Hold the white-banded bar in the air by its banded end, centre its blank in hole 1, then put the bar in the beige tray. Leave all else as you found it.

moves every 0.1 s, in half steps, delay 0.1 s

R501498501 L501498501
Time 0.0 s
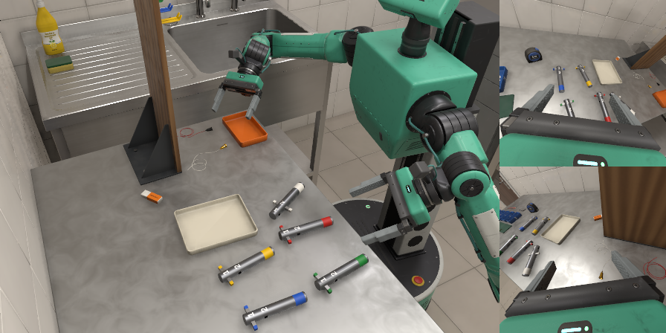C541 R486689525464553423413511548110e515695653 L556670401416555502494488599110e653716392

R501496501 L501496501
R501488501e500490500 L501488501e500488500
R503478503e500480500 L503476503e500478500
R503466503e500470500 L503466503e500468500
R503460503e500462500 L503460503e500460500
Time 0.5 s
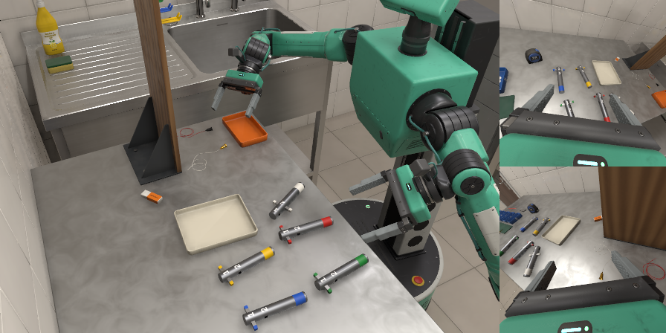C541 R487686525464553423413511548110e515691653 L556667401416555502494488599110e653712392

R500450503e499454499 L501450501e500450497
R500442503e497450497 L501442501e498442493
R501446501e497454497 L501446501e498448496
R501452501e499456499 L502450504e500452497
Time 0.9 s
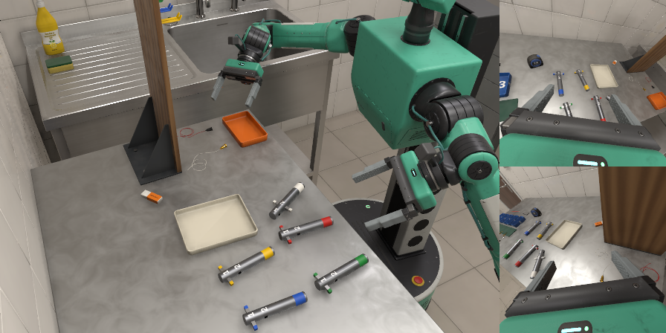C541 R486676525464553423413511548110e515681653 L556657401416555502494488599110e653701392

R501460501e500460500 L502458504e500458500
R501458501e500460500 L503456503e500458500
R503454503e500458500 L501454501e500456500
R503452503e500456500 L501452501e501452499
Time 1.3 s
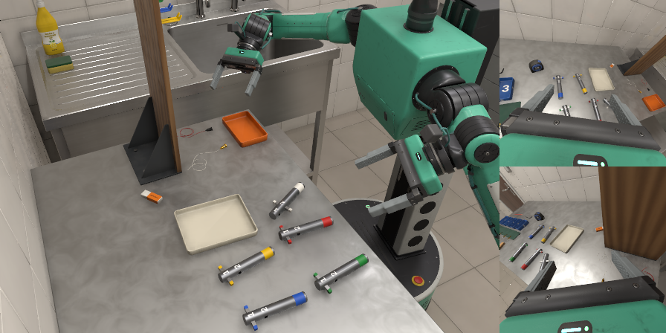C541 R486667524464553423413511548110e515672653 L556647401416555502494488599110e653692392

R502456504e500458500 L501456501e500456500
R500456503e500458500 L503456503e500456500
R501454501e499456499 L503454503e500454500
R501456501e499458499 L502456504e500456500
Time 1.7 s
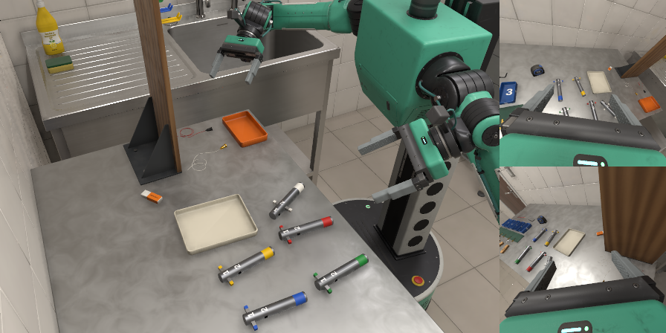C541 R486657525464553423413511548110e515663653 L556638401416555502494488599110e653683392

R501456501e500458500 L501456501e500456500
R501456501e500458500 L501456501e500456500
R503452503e500456500 L501452501e501452499
R503456503e500458500 L502454504e500456500
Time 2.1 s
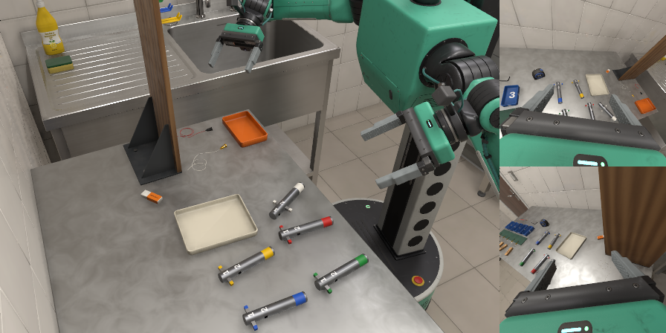C541 R486648524464553423413511548110e515653653 L556629401416555502494488599110e653674392

R502454504e500456500 L503454503e500454500
R500454503e499456499 L503454503e500454500
R501454501e499456499 L501454501e501454499
R501458501e499460499 L503456503e500456500
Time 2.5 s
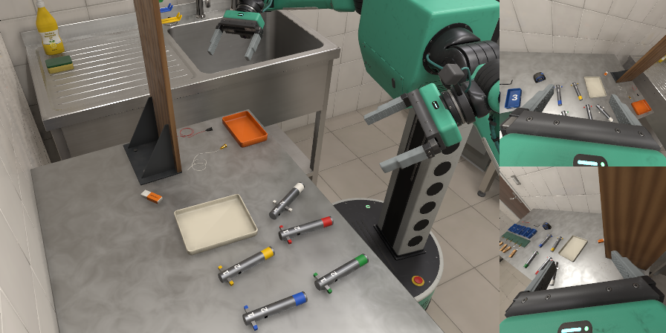C541 R486639525464553423413511548110e515644653 L556620401416555502494488599110e653665392

R503462503e501462501 L503462503e500462503
R503472503e503468503 L502470504e500472506
R503482503e501478501 L500482503e502482504
L501492501
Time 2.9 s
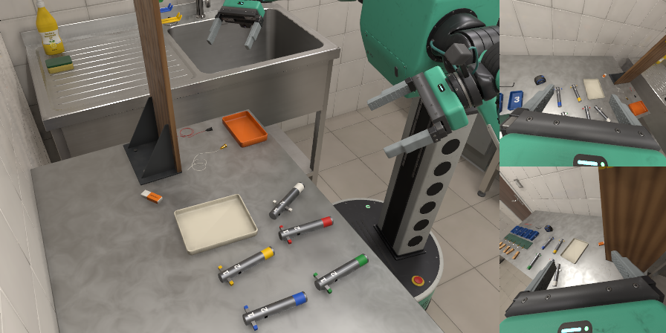C541 R487632525464553423413511548110e515637653 L556613401416555502494488599110e653659393

hold
hold
hold
hold
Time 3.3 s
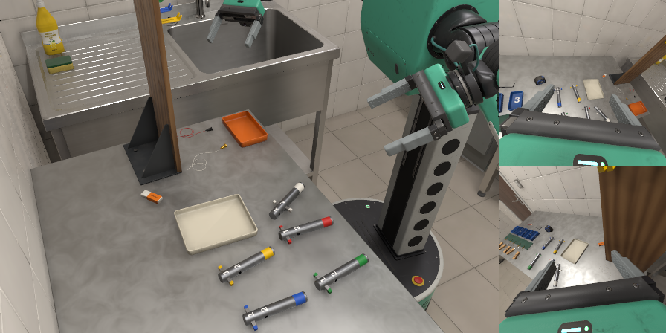C541 R486632525464553423413511548110e515637653 L556613401416555502494488599110e653659392

L488512510500496500487
L470532518500492497475
L453552527501486493500
L442566533502482491488
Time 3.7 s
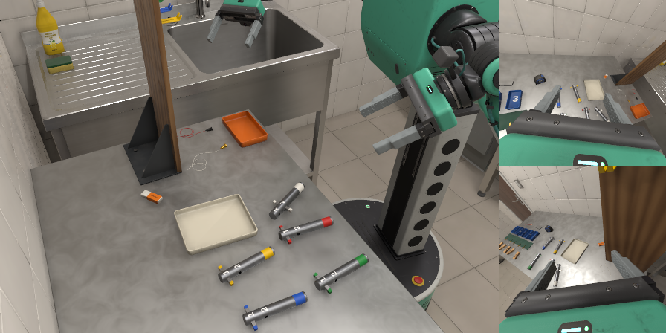C541 R487632525464553423413511548110e515637653 L550619404418557497488488599085e654658392

L439576542501478490500
L442578545501478490487
L451574544501480493500
L459566544501482493500
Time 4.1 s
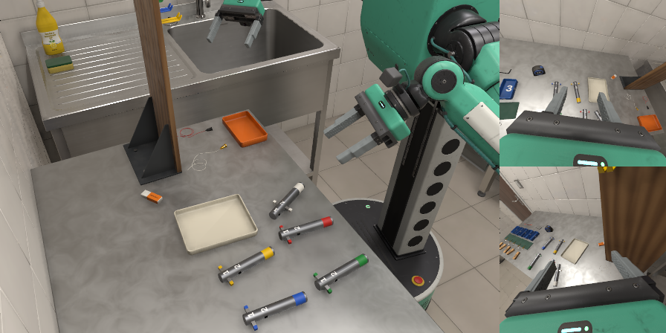C541 R486632525464553423413511548110e515637653 L537635412423562486473489596060e653647387

L469560539501482493500
L479552532501484493500e460458479
L484546529501488496500e442536501
L483542533501490496500e431576510
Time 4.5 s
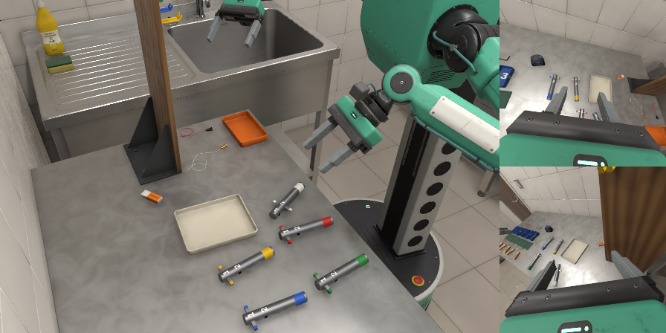C541 R487632525464553423413511548110e515637653 L531647420428566478462489592060e645639383

L480552539501486496500
L478568553501482493500
L480580566501478490500
L484582573501478490500e402590551
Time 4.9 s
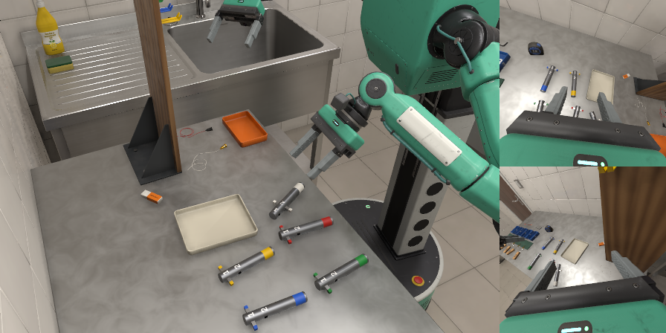C541 R487632525464553423413511549110e515637653 L527661430435569470451491587060e627659390

L490582575501478490500e413560545
L499580575501478490500e418532533
L504580575501478490500e419518529
L509578576501478490500e419514529
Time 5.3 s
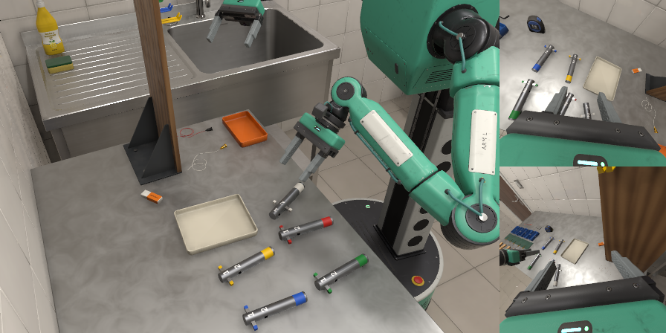C541 R487632525464553423413511548110e515637653 L526678446445574461437494577060e609668398

L514578579502478491500e419510534
L520578581502480491500e419508537
L523574581504482490500e411488532
L524568577504482490500e391450524
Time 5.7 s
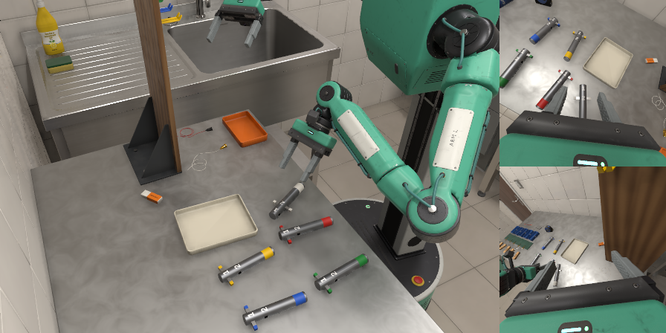C541 R486632525464553423413511548110e515637653 L529694463456577455426497567060e592669405

L525558567502484491500e389432523
L523544551501486493500e412448528
R503498500 L518528533503490494500e446472523
L512514517e476488511
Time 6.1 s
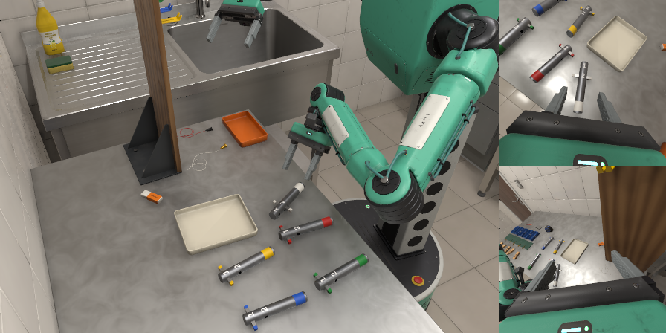C541 R486632525464553423413511548110e515637653 L533704474463579451420500560060e574659410

L506504503501500499500
hold
hold
hold
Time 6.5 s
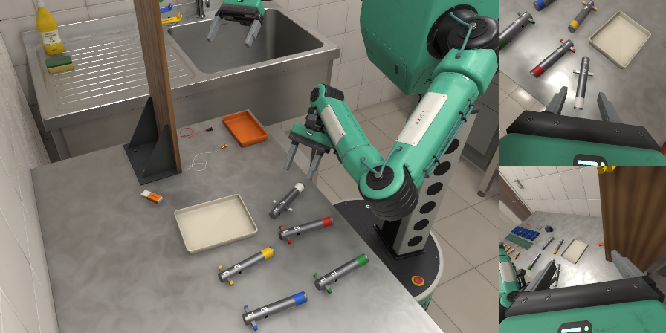C541 R486632525464553423413511548110e515637653 L533705475464580452420500560060e573658410

hold
L504496501
hold
hold
hold
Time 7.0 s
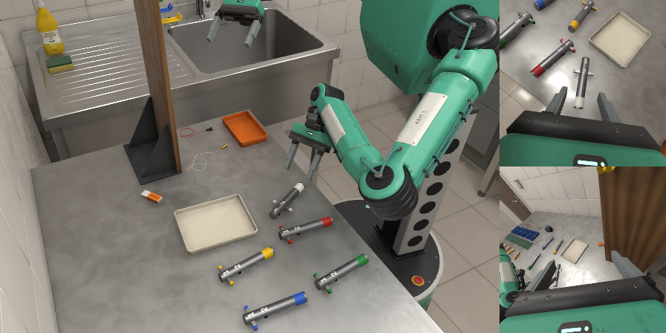C541 R486632525464553423413511548110e515637653 L534705475464580452420500560060e573658410

L501516501500500500496e492490500
L503534503500500500491e485482502
L503550503e478478507
L504556504500500500496e473476508
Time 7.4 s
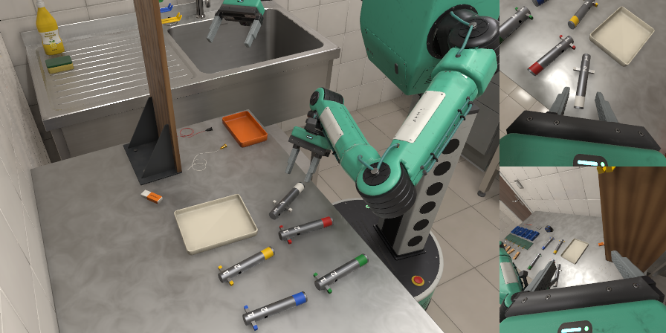C541 R486632525464553423413511548110e515637653 L534711475464580451420500560051e570655411

L503552503e474478511
L503540500500500500495e478480509
L503530500e482484508
L503524500e489492506
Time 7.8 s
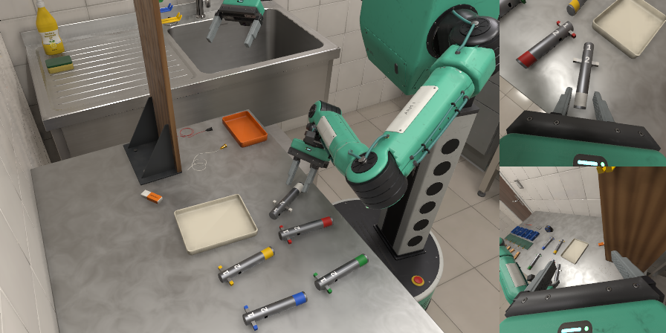C541 R486632525464553423413511548110e515637653 L534721476464579451420500560042e565652413

L503514500e494496503
hold
hold
L501498499500500500460
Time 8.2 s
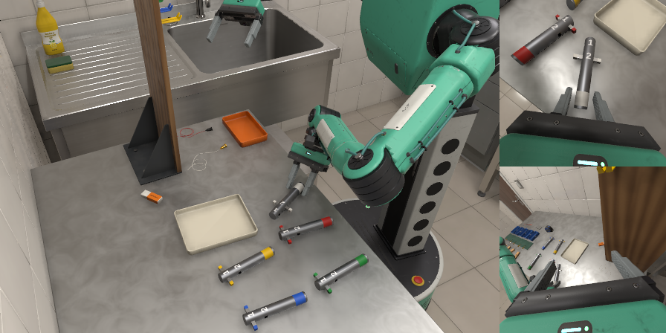C541 R486632525464553423413511548110e515637653 L534723476464580452420500560042e565651414

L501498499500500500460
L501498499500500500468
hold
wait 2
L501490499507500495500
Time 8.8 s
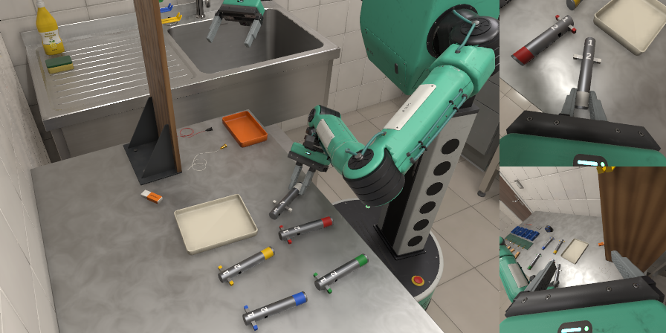C541 R486632525464553423413511548110e515637653 L534723475464580451420500560024e565651413

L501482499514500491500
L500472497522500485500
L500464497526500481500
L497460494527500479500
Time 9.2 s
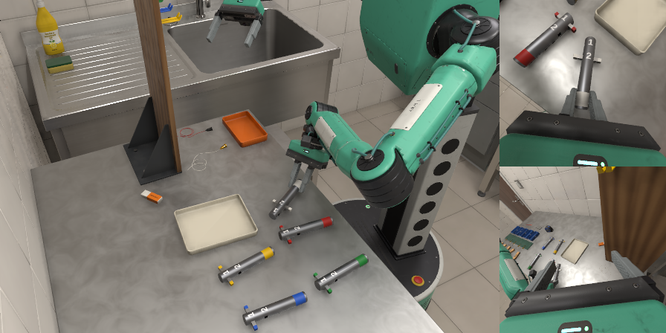C541 R486632525464553423413511548110e515637653 L533718475473589463420500560024e569646407

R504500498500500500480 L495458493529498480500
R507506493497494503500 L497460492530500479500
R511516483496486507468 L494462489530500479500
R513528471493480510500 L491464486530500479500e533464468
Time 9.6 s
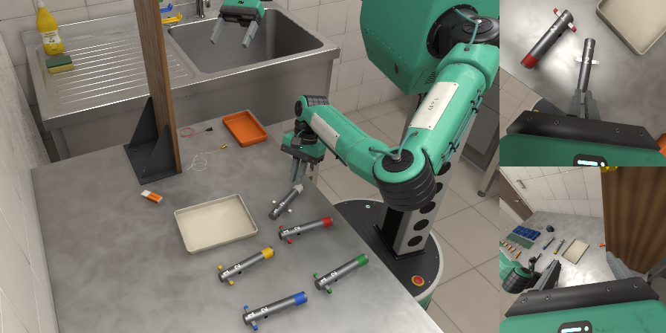C541 R487634523466551421411510544070e516639653 L532710473488598483420500560000e577639398

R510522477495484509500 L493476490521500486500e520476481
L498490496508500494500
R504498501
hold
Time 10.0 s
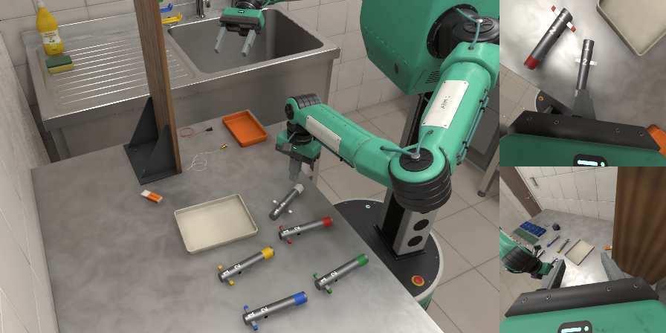C541 R488637520470548417408507538070e516641653 L531707472494599492420500560000e580636396

R501498501 L501500501499500501521
L503504503492500506500
L506510503485500511540
L507516504477500517521
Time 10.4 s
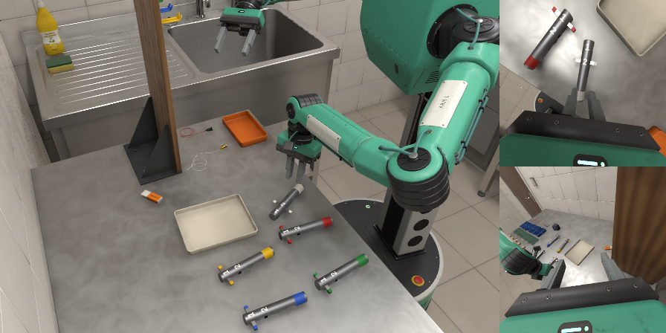C541 R488637520470548417408507538070e516641653 L531708472490599486420500560041e578637397

L507520504471500520500
L506520505468500522500
R503498500 L506520505470500524500
L507518507470500524500e458522543
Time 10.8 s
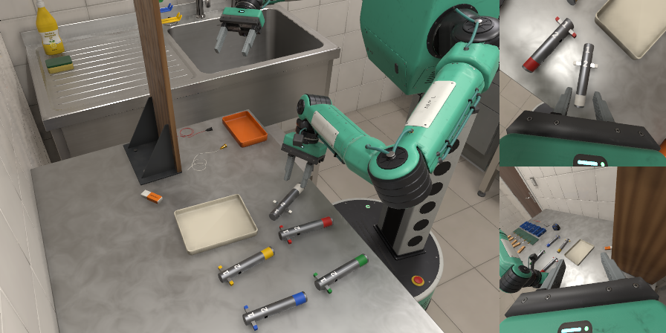C541 R488637520470548417408507538070e516641653 L532713473475591467420500560042e571642404

L509520505470500521500e451510544
L506526505477500517500e454504544
L504534504485500511500e470510532
L504536501e488516519
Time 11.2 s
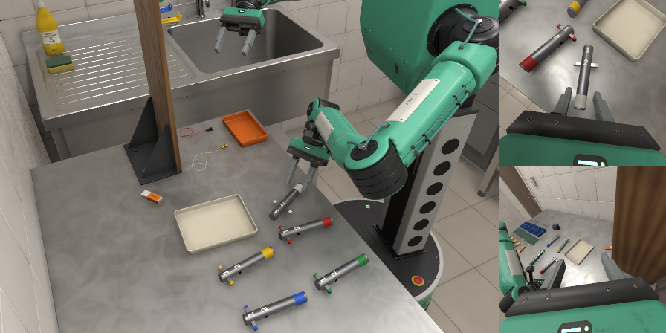C541 R488637520470548417408507538070e516641653 L533718474465581452420500560042e563644412

L504532498
L501516499
hold
hold
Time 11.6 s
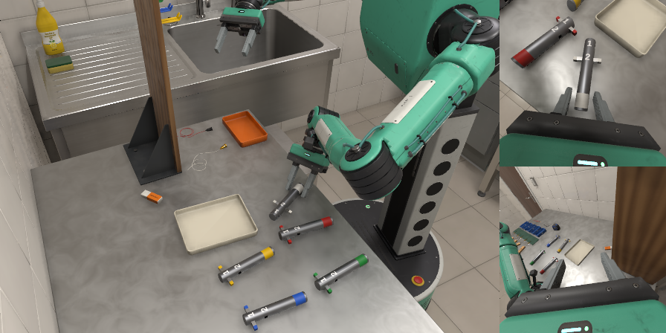C541 R488636520470548417408507538070e516641653 L533723474464580452420500560042e562646413

L503498500499500501460
L503498500499500501460
L503500500500500500468
hold
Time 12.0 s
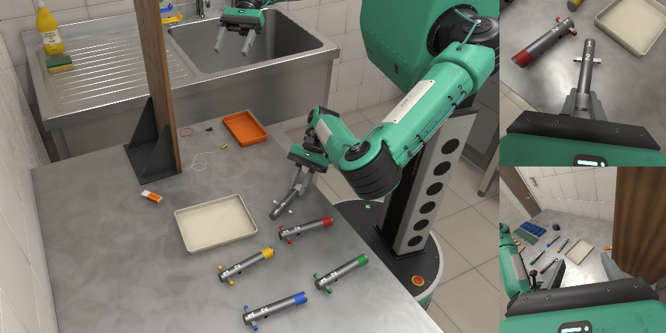C541 R488636520470548417408507538070e516641653 L533723474464580451420500560024e562647414

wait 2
L503492500504500493500
L501484499508500486500
L500474497513500477500
L500468497516502471500
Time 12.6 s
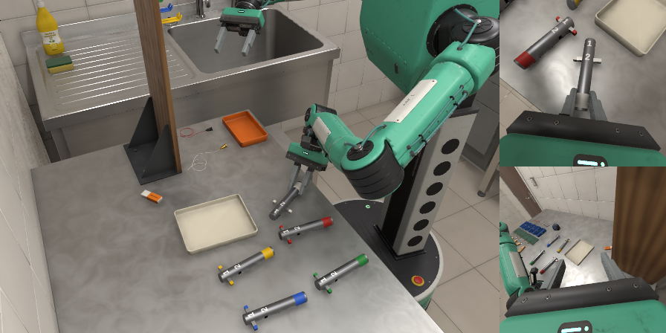C541 R488637520470548417408507538070e516641653 L533720474472585455420505560024e564644411

L500462494516504468500
L497462492516504468500e509460478
L495460490519504471500e513460477
R504500498500498500490 L494456489522502474500
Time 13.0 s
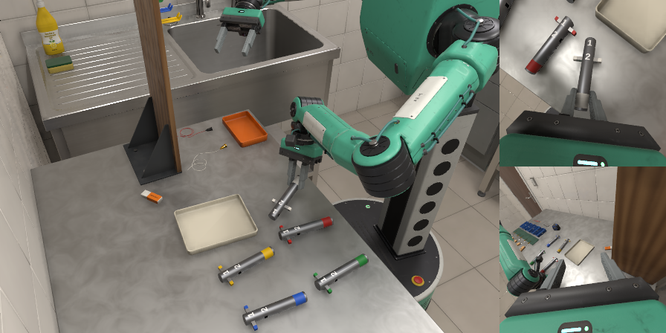C541 R488636520470548417408507538070e516641653 L532713472493594468424516564024e567636405

R508508491497494503500 L491458486526502475500
R511516483496488507488 L489460485529502478500
R514526473495480512500 L488462483529500480500
R518534465493474513490 L485464481529500480500
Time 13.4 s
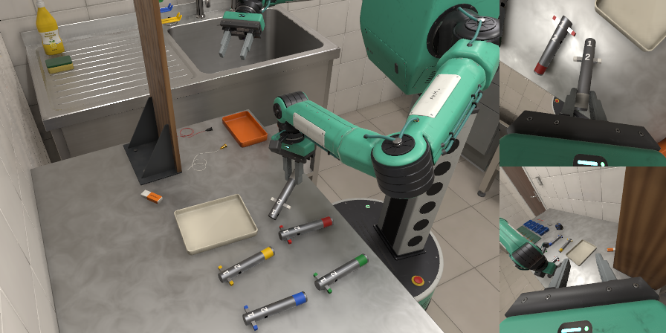C541 R490640517475545414405504529050e517644652 L530706469510599488428516568024e574631398

R523540461491470513500 L485466478527500479500
R523542461489468515490 L485468478529500480500
R523540461489468515500 L484468477529500480500
R523542461491468516500 L482464475529500480500
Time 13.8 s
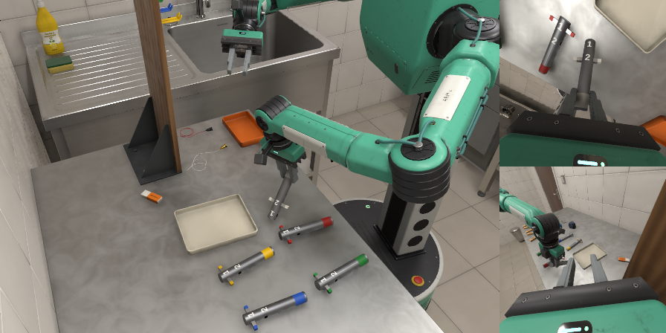C541 R494649508491537407400495507030e517649648 L527700464526596510430512571024e579630395

R523542461491470516500 L485442478523500483500
R524542462489470515500 L489420485517500488500
R525542464489468515500 L491404498512506490500
R524542465491468516500 L495402512511514491500e474464511
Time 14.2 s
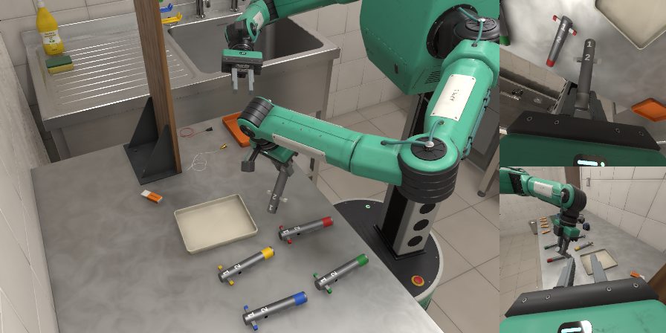C541 R498658500509530405402485486030e517657641 L524686461537590523432509573024e580627394

R523542464491468516500 L495406528507524493500
R523542464491468516500 L499412540504532496500
R523542464491468516500 L500418547504538496500
R523540464491470516500 L500422547504536496500e448448536
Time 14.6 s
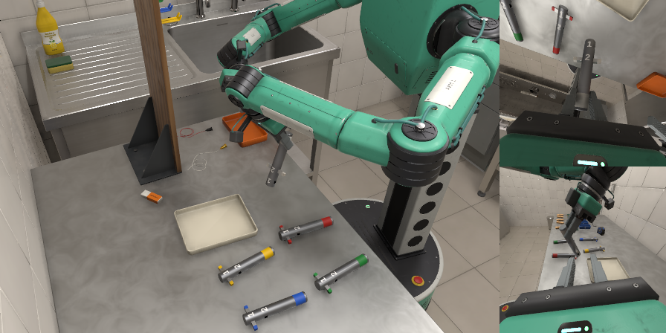C541 R502667492528526408410472465030e518668630 L523668468546587518450508586024e571620399

R527540459491472516500 L502436540503530497500e456434533
R528534458492476512500 L501452528501520499500e471436525
R528520461496484507500e499518448 L502474515501512499500e482466516
R523506467e499504463 Le492488509
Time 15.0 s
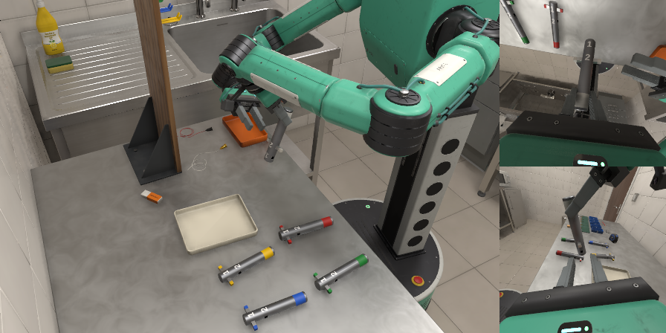C541 R507675483541524412420463453030e519675618 L523659474550586512465508593024e565608404

R513498480e499496480 L501494501
R508502494e498502493
hold
hold
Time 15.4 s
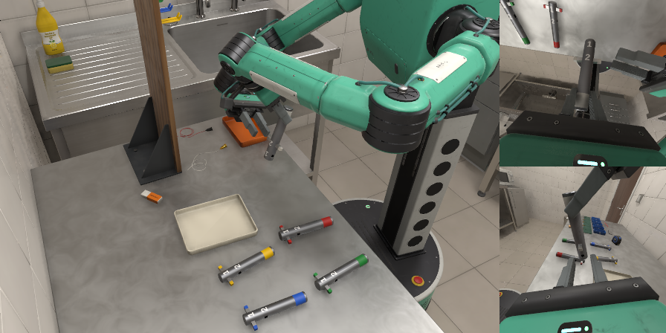C541 R509675480541524412420463452030e519675616 L523659474550586512465507593024e564608404

L501494501
hold
R503496503
L503494503
R503496503
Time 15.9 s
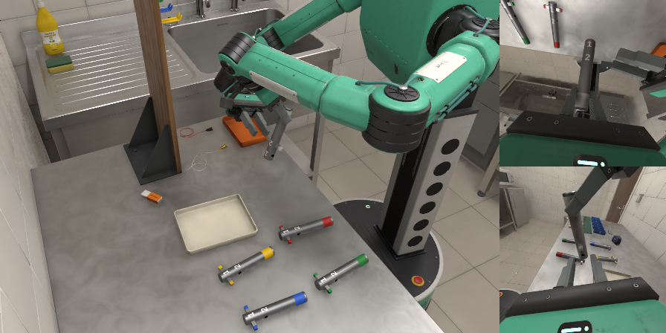C541 R509674481541524412420463452030e519674616 L523658474550586512465507593024e565608404

hold
hold
hold
R511496491500500500496
R520492481500500500492
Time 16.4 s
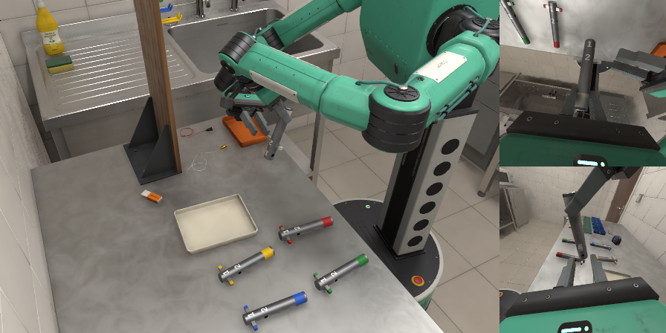C541 R509674480541524412420463452028e518674615 L523658474550586512465507593024e565608404

R526492475501500499500
R524492474500500497496
R520494478
R515498484
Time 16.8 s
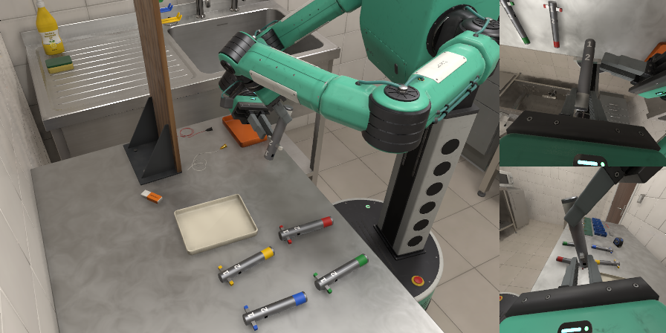C541 R514673474542524412420464452018e518675611 L523658474550586512465507593024e565608404

R510498493
hold
hold
R501496501500500500482
hold
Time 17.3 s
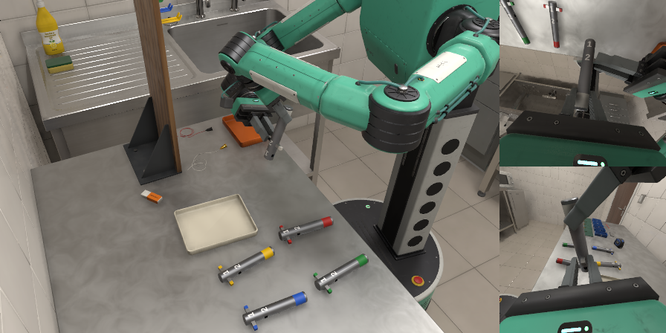C541 R515673473542524412420464452018e518675610 L523658474550586512465507593024e565608404

hold
hold
R503498503
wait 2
R494498516501500501500
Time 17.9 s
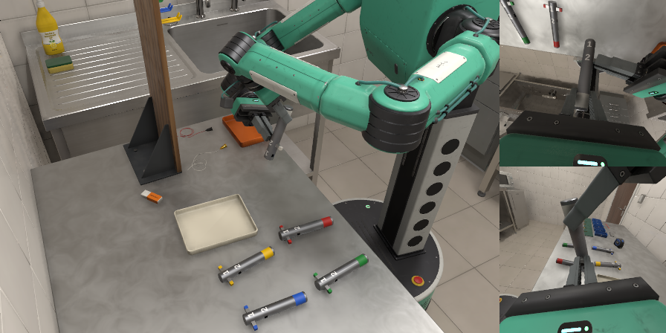C541 R515673473542524412420464452007e518675610 L523658474550585512465507593024e565608404

R486498530 L501494501499500501500
R479498543501500501500
R478498545
R476504543
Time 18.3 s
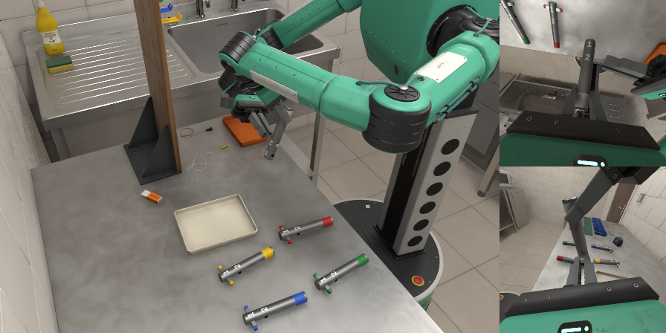C541 R511673479541525412420464452007e518674616 L523658474550586512465507593024e565608404

R476512535
R480528519499500499500
R486536501496498499500 L501496501
R494532489
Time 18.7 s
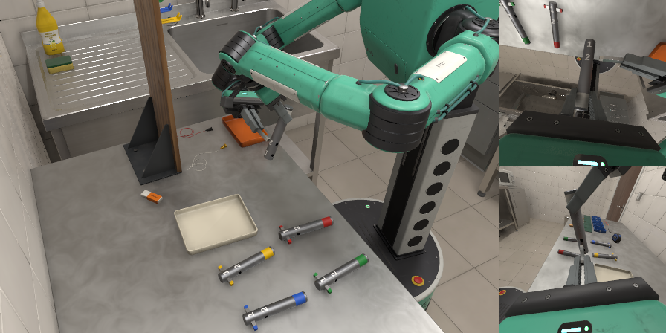C541 R506677485542524412420464452007e520676618 L523658474550586512465508593024e565608404

R502518486
R505508491500500500500
hold
hold
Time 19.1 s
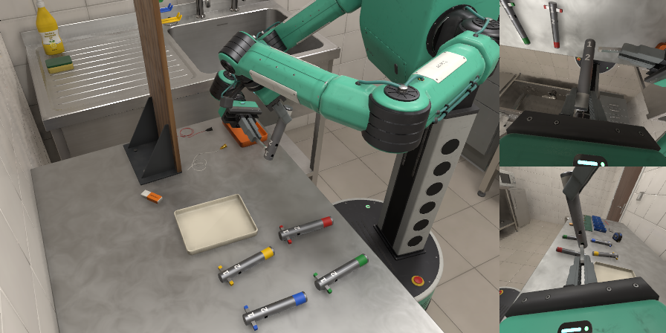C541 R506681482543523412420464452007e521678616 L523658474550586512465508593024e565608404

hold
R504496498
R505496494
R507496493
R507496493
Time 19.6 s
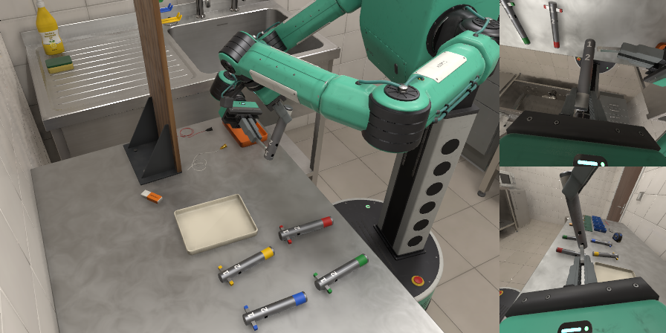C541 R506681482543523412420464452007e521678615 L523658474550586512465508593024e565608404

R507496493
R505498494
R504498498
hold
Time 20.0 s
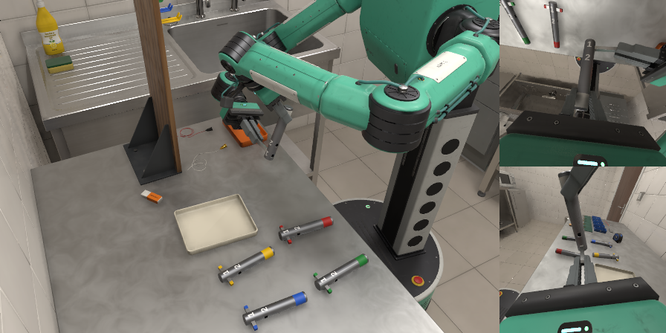C541 R507681480543523412420464452007e521678614 L523658474550586512465508593024e565608404

hold
R507498495
R512498487
R516498480
R518498478
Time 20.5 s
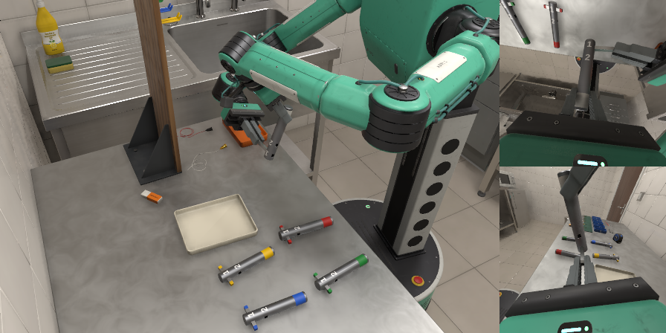C541 R508681478542523412420464452007e521678612 L523658474550586512465508593024e565608404

R518498478
R518498478
R513496482
R511496488
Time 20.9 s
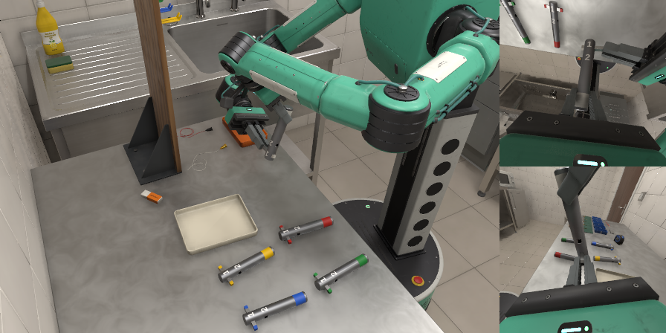C541 R511681473542523412420464452007e520678608 L523658474550586512465508593024e564608404

hold
R504498498
hold
L501496501501500501500
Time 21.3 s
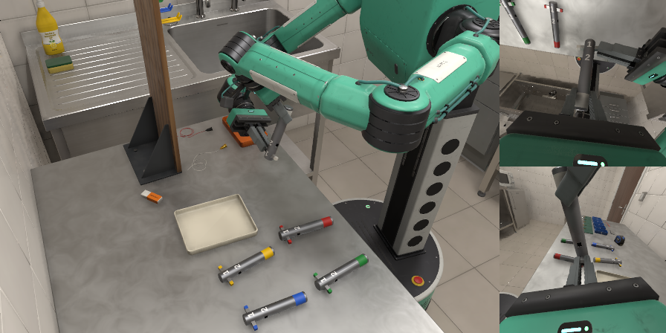C541 R512680472543523412420464452007e520678607 L523658474550586512465508593024e565608404

R503498503500502500515
hold
hold
hold
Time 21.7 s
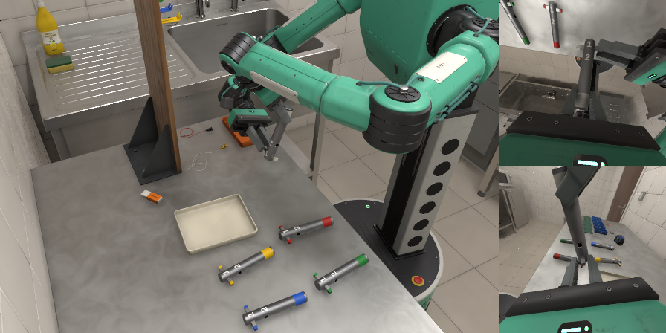C541 R512681472542523412420464452022e520678608 L523658474550586512465507593024e565608404

R499498504
R491498519
R482498538
R470498559 L502494504
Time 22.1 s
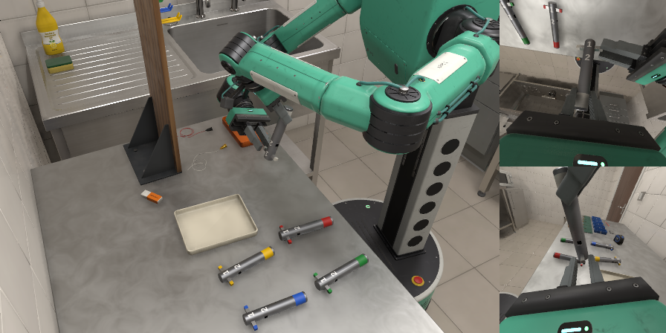C541 R510681475542523412420464452022e521678611 L523658474550586512465507593024e565608404

R459498574
R463498567
R472498548
R488498525
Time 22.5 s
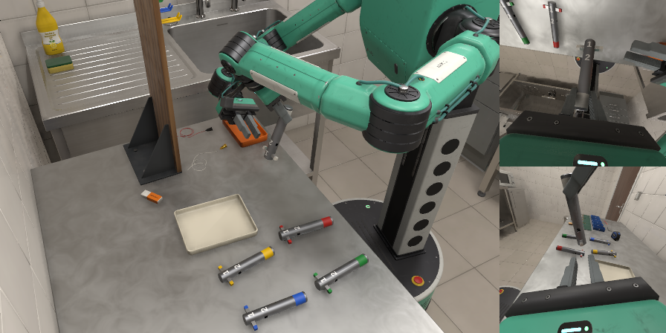C541 R502681488542523412420464452022e522677620 L523658474550586512465507593024e565608404

R498498509
hold
hold
L484504491499502501500
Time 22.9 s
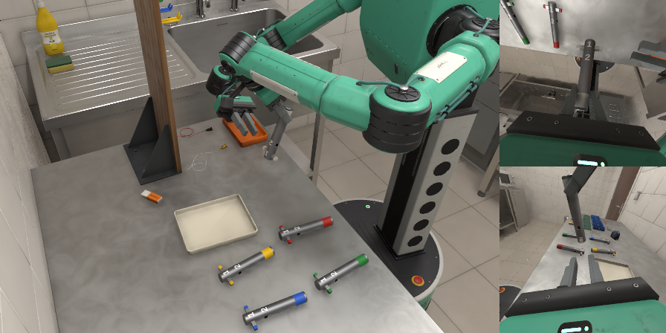C541 R502681489542523412420464452022e522677620 L523658474550586512465507593024e565608404

L464514477496504504500
L443524464496506507500e478484521
L433528457496508507500e480480522
Re494494497 L426530453496508510500e473494527
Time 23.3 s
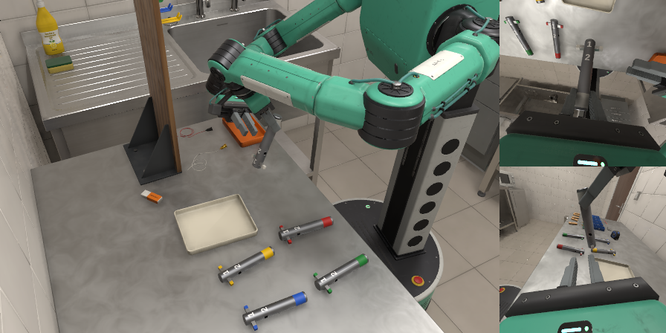C541 R502681489542523412420464452022e522677620 L512664467547588509469508595024e562606407

L426532453496508510500e473508527
L427530455495508509500
L429532453495508509500
L427530455496508510500
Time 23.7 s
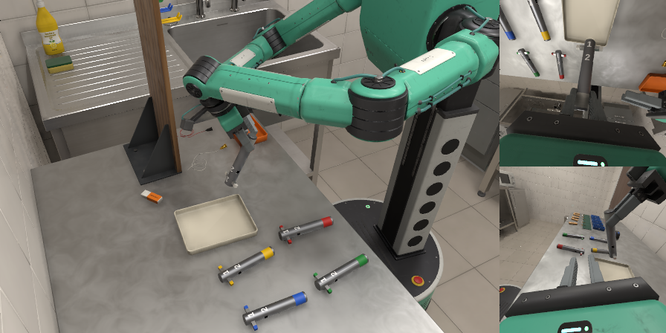C541 R502681489542523412420464452022e521676621 L496671458543590504474509596024e556608412

L426532453495508512500
L427532455493508510500
L430534457495508509500
L445540465495508509500
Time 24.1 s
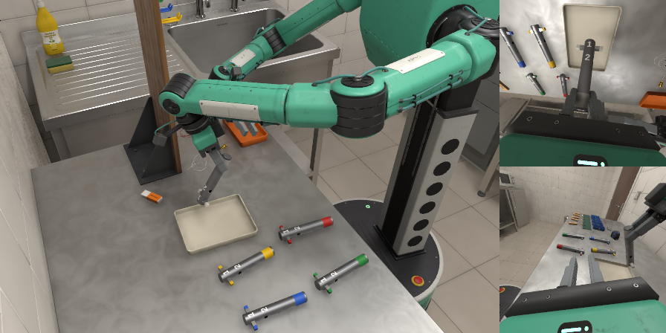C541 R502681489542523412420464452022e521676621 L481679448537593499479510597024e549612420

L459548476496506510500
L477552487496502507500
L490550493497500506500
L497540497
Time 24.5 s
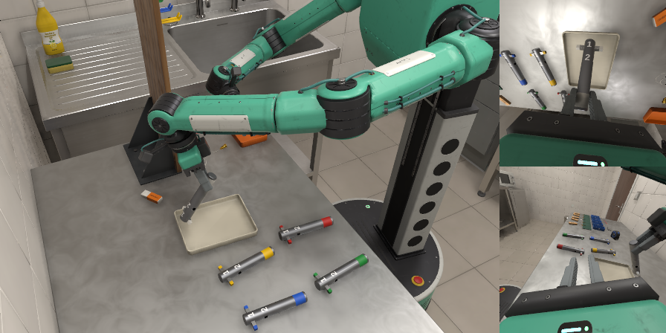C541 R502681489542523412420464452022e521676621 L475691444533594496480511597024e546618425

L500532500499500504500
L503522503497500506500
L507514504496500507500
L514510505494500516500
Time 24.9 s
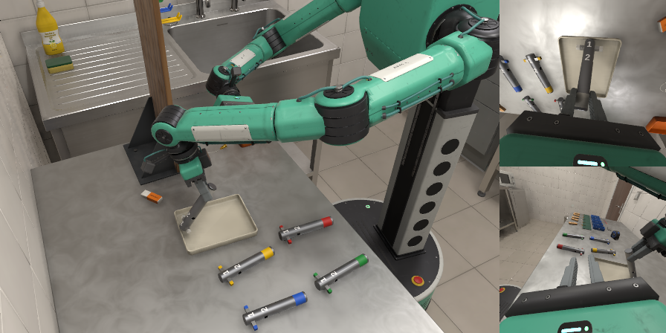C541 R502681489542523412420464452022e521676621 L475697445530595495480512597024e547621424

L521512506491500524500
L529514507488500530500
L530518512486498533500
L529524513486498536500
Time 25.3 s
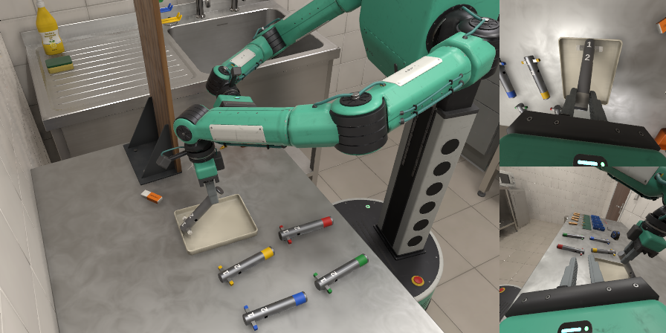C541 R502681489542523412420464452022e521676621 L479701446509599487477515596024e555619413

L526526510486500536500
L524526509486500536500
R501498501 L522526509486500536500
L520530508486500536500e516510485
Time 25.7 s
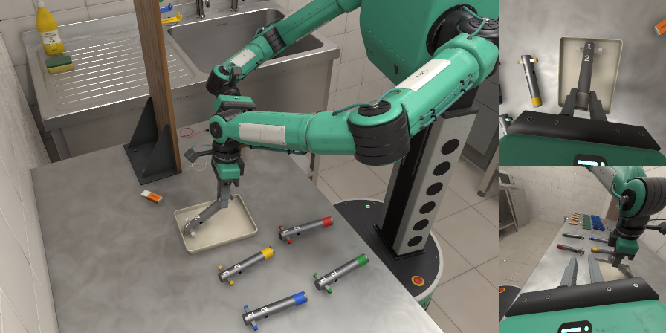C541 R502681489542523412420464452022e521676621 L484708448483596477473518595025e562619406

L519532506487500534500e510516493
L517534505487500534500
L513536504489500533500
L510530504491500527500
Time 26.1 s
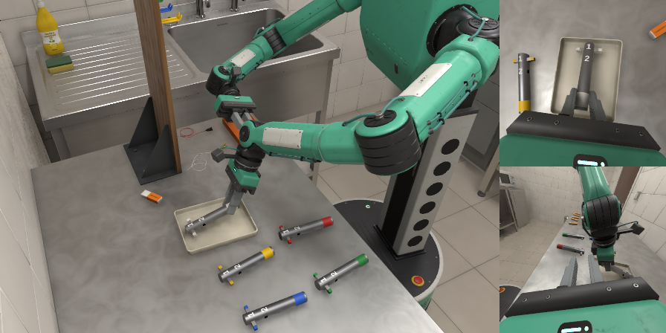C541 R502681489542523412420464452022e521676620 L487715449459586469468519593024e565624404

L506524503494500521500
L504518501495500517500
L504514501495500514500
L503508500
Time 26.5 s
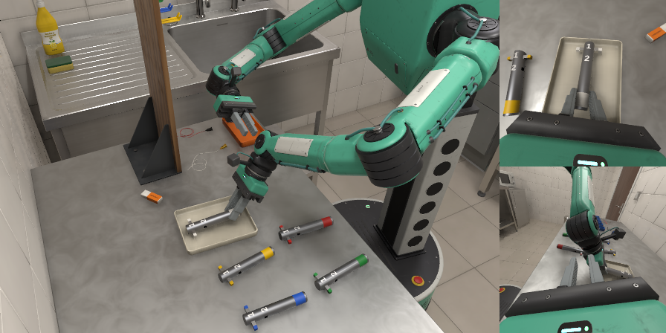C541 R502681489542523412420464452022e521676620 L487720449447577465466518592024e566630404

hold
hold
hold
L503502500
L503504500500500500511
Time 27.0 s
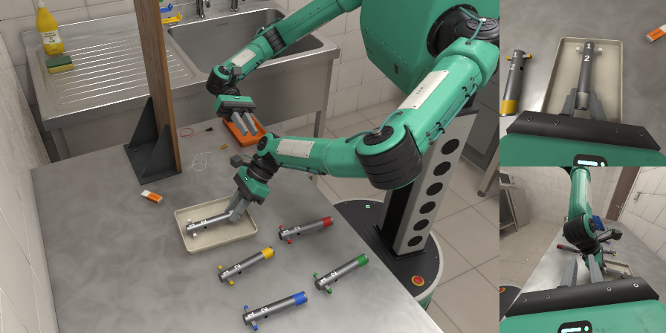C541 R502681489542523412420464452022e521676620 L487720449446576465465518592024e566630404

hold
hold
hold
L503494503501500499506
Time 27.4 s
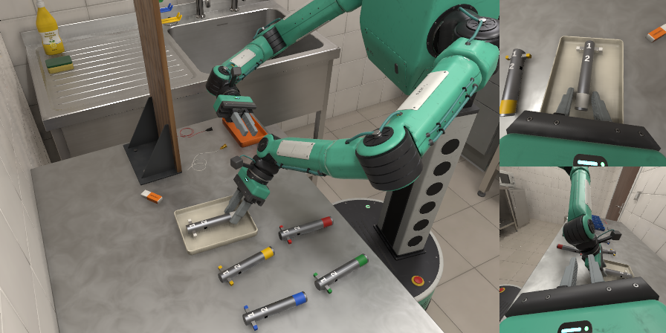C541 R502681489542523412420464452022e521676620 L487721449446576465465518592035e566631404

L503478503
L501458501500500500506e498474496
L504436504e501464493
L507418507500500500506e505452488
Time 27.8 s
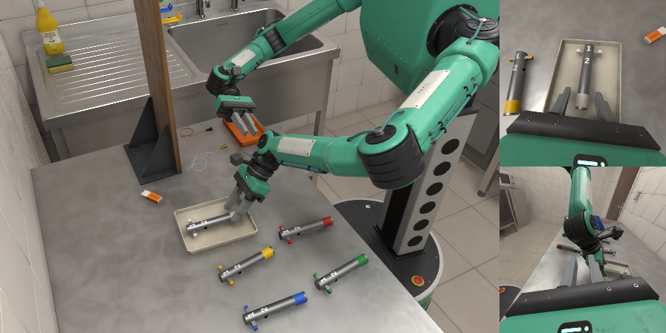C541 R502681489542523412420464452022e521676620 L487715449446577465466517592047e567626403

L515408511
L520408513500500500506
L519428512
L513448507
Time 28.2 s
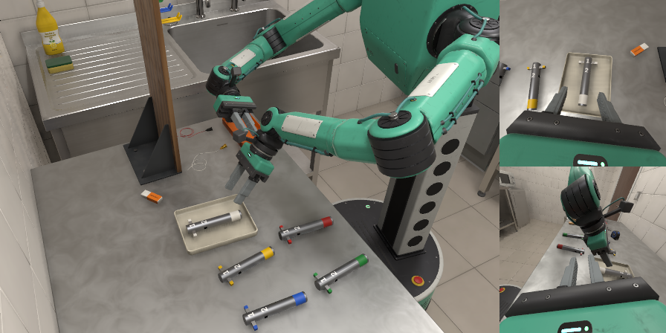C541 R502681489542523412420464452022e521676620 L490697451446577466466517592059e570617399

L507476504
hold
L501498501
hold
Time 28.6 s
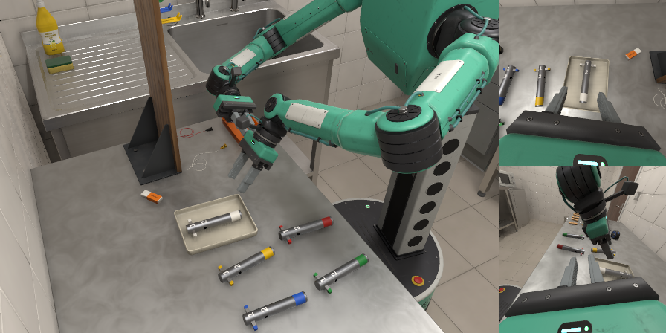C541 R502681489542523412420464452022e521676620 L491693452446577466466517592059e570616399

hold
hold
hold
hold
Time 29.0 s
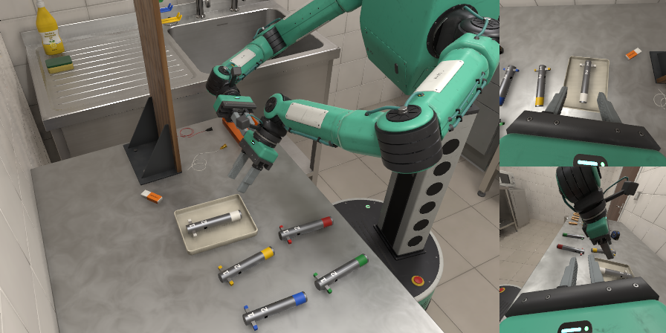C541 R502681489542523412420464452022e521676620 L491693452446577466465517592059e571616399

hold
hold
hold
hold
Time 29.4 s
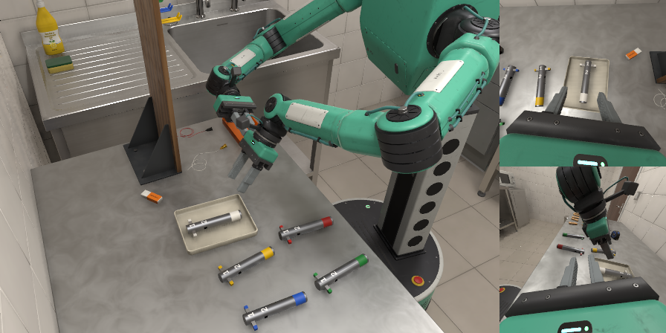C541 R502681489542523412420464452022e521676620 L491693452446577466465517592059e571616399

done
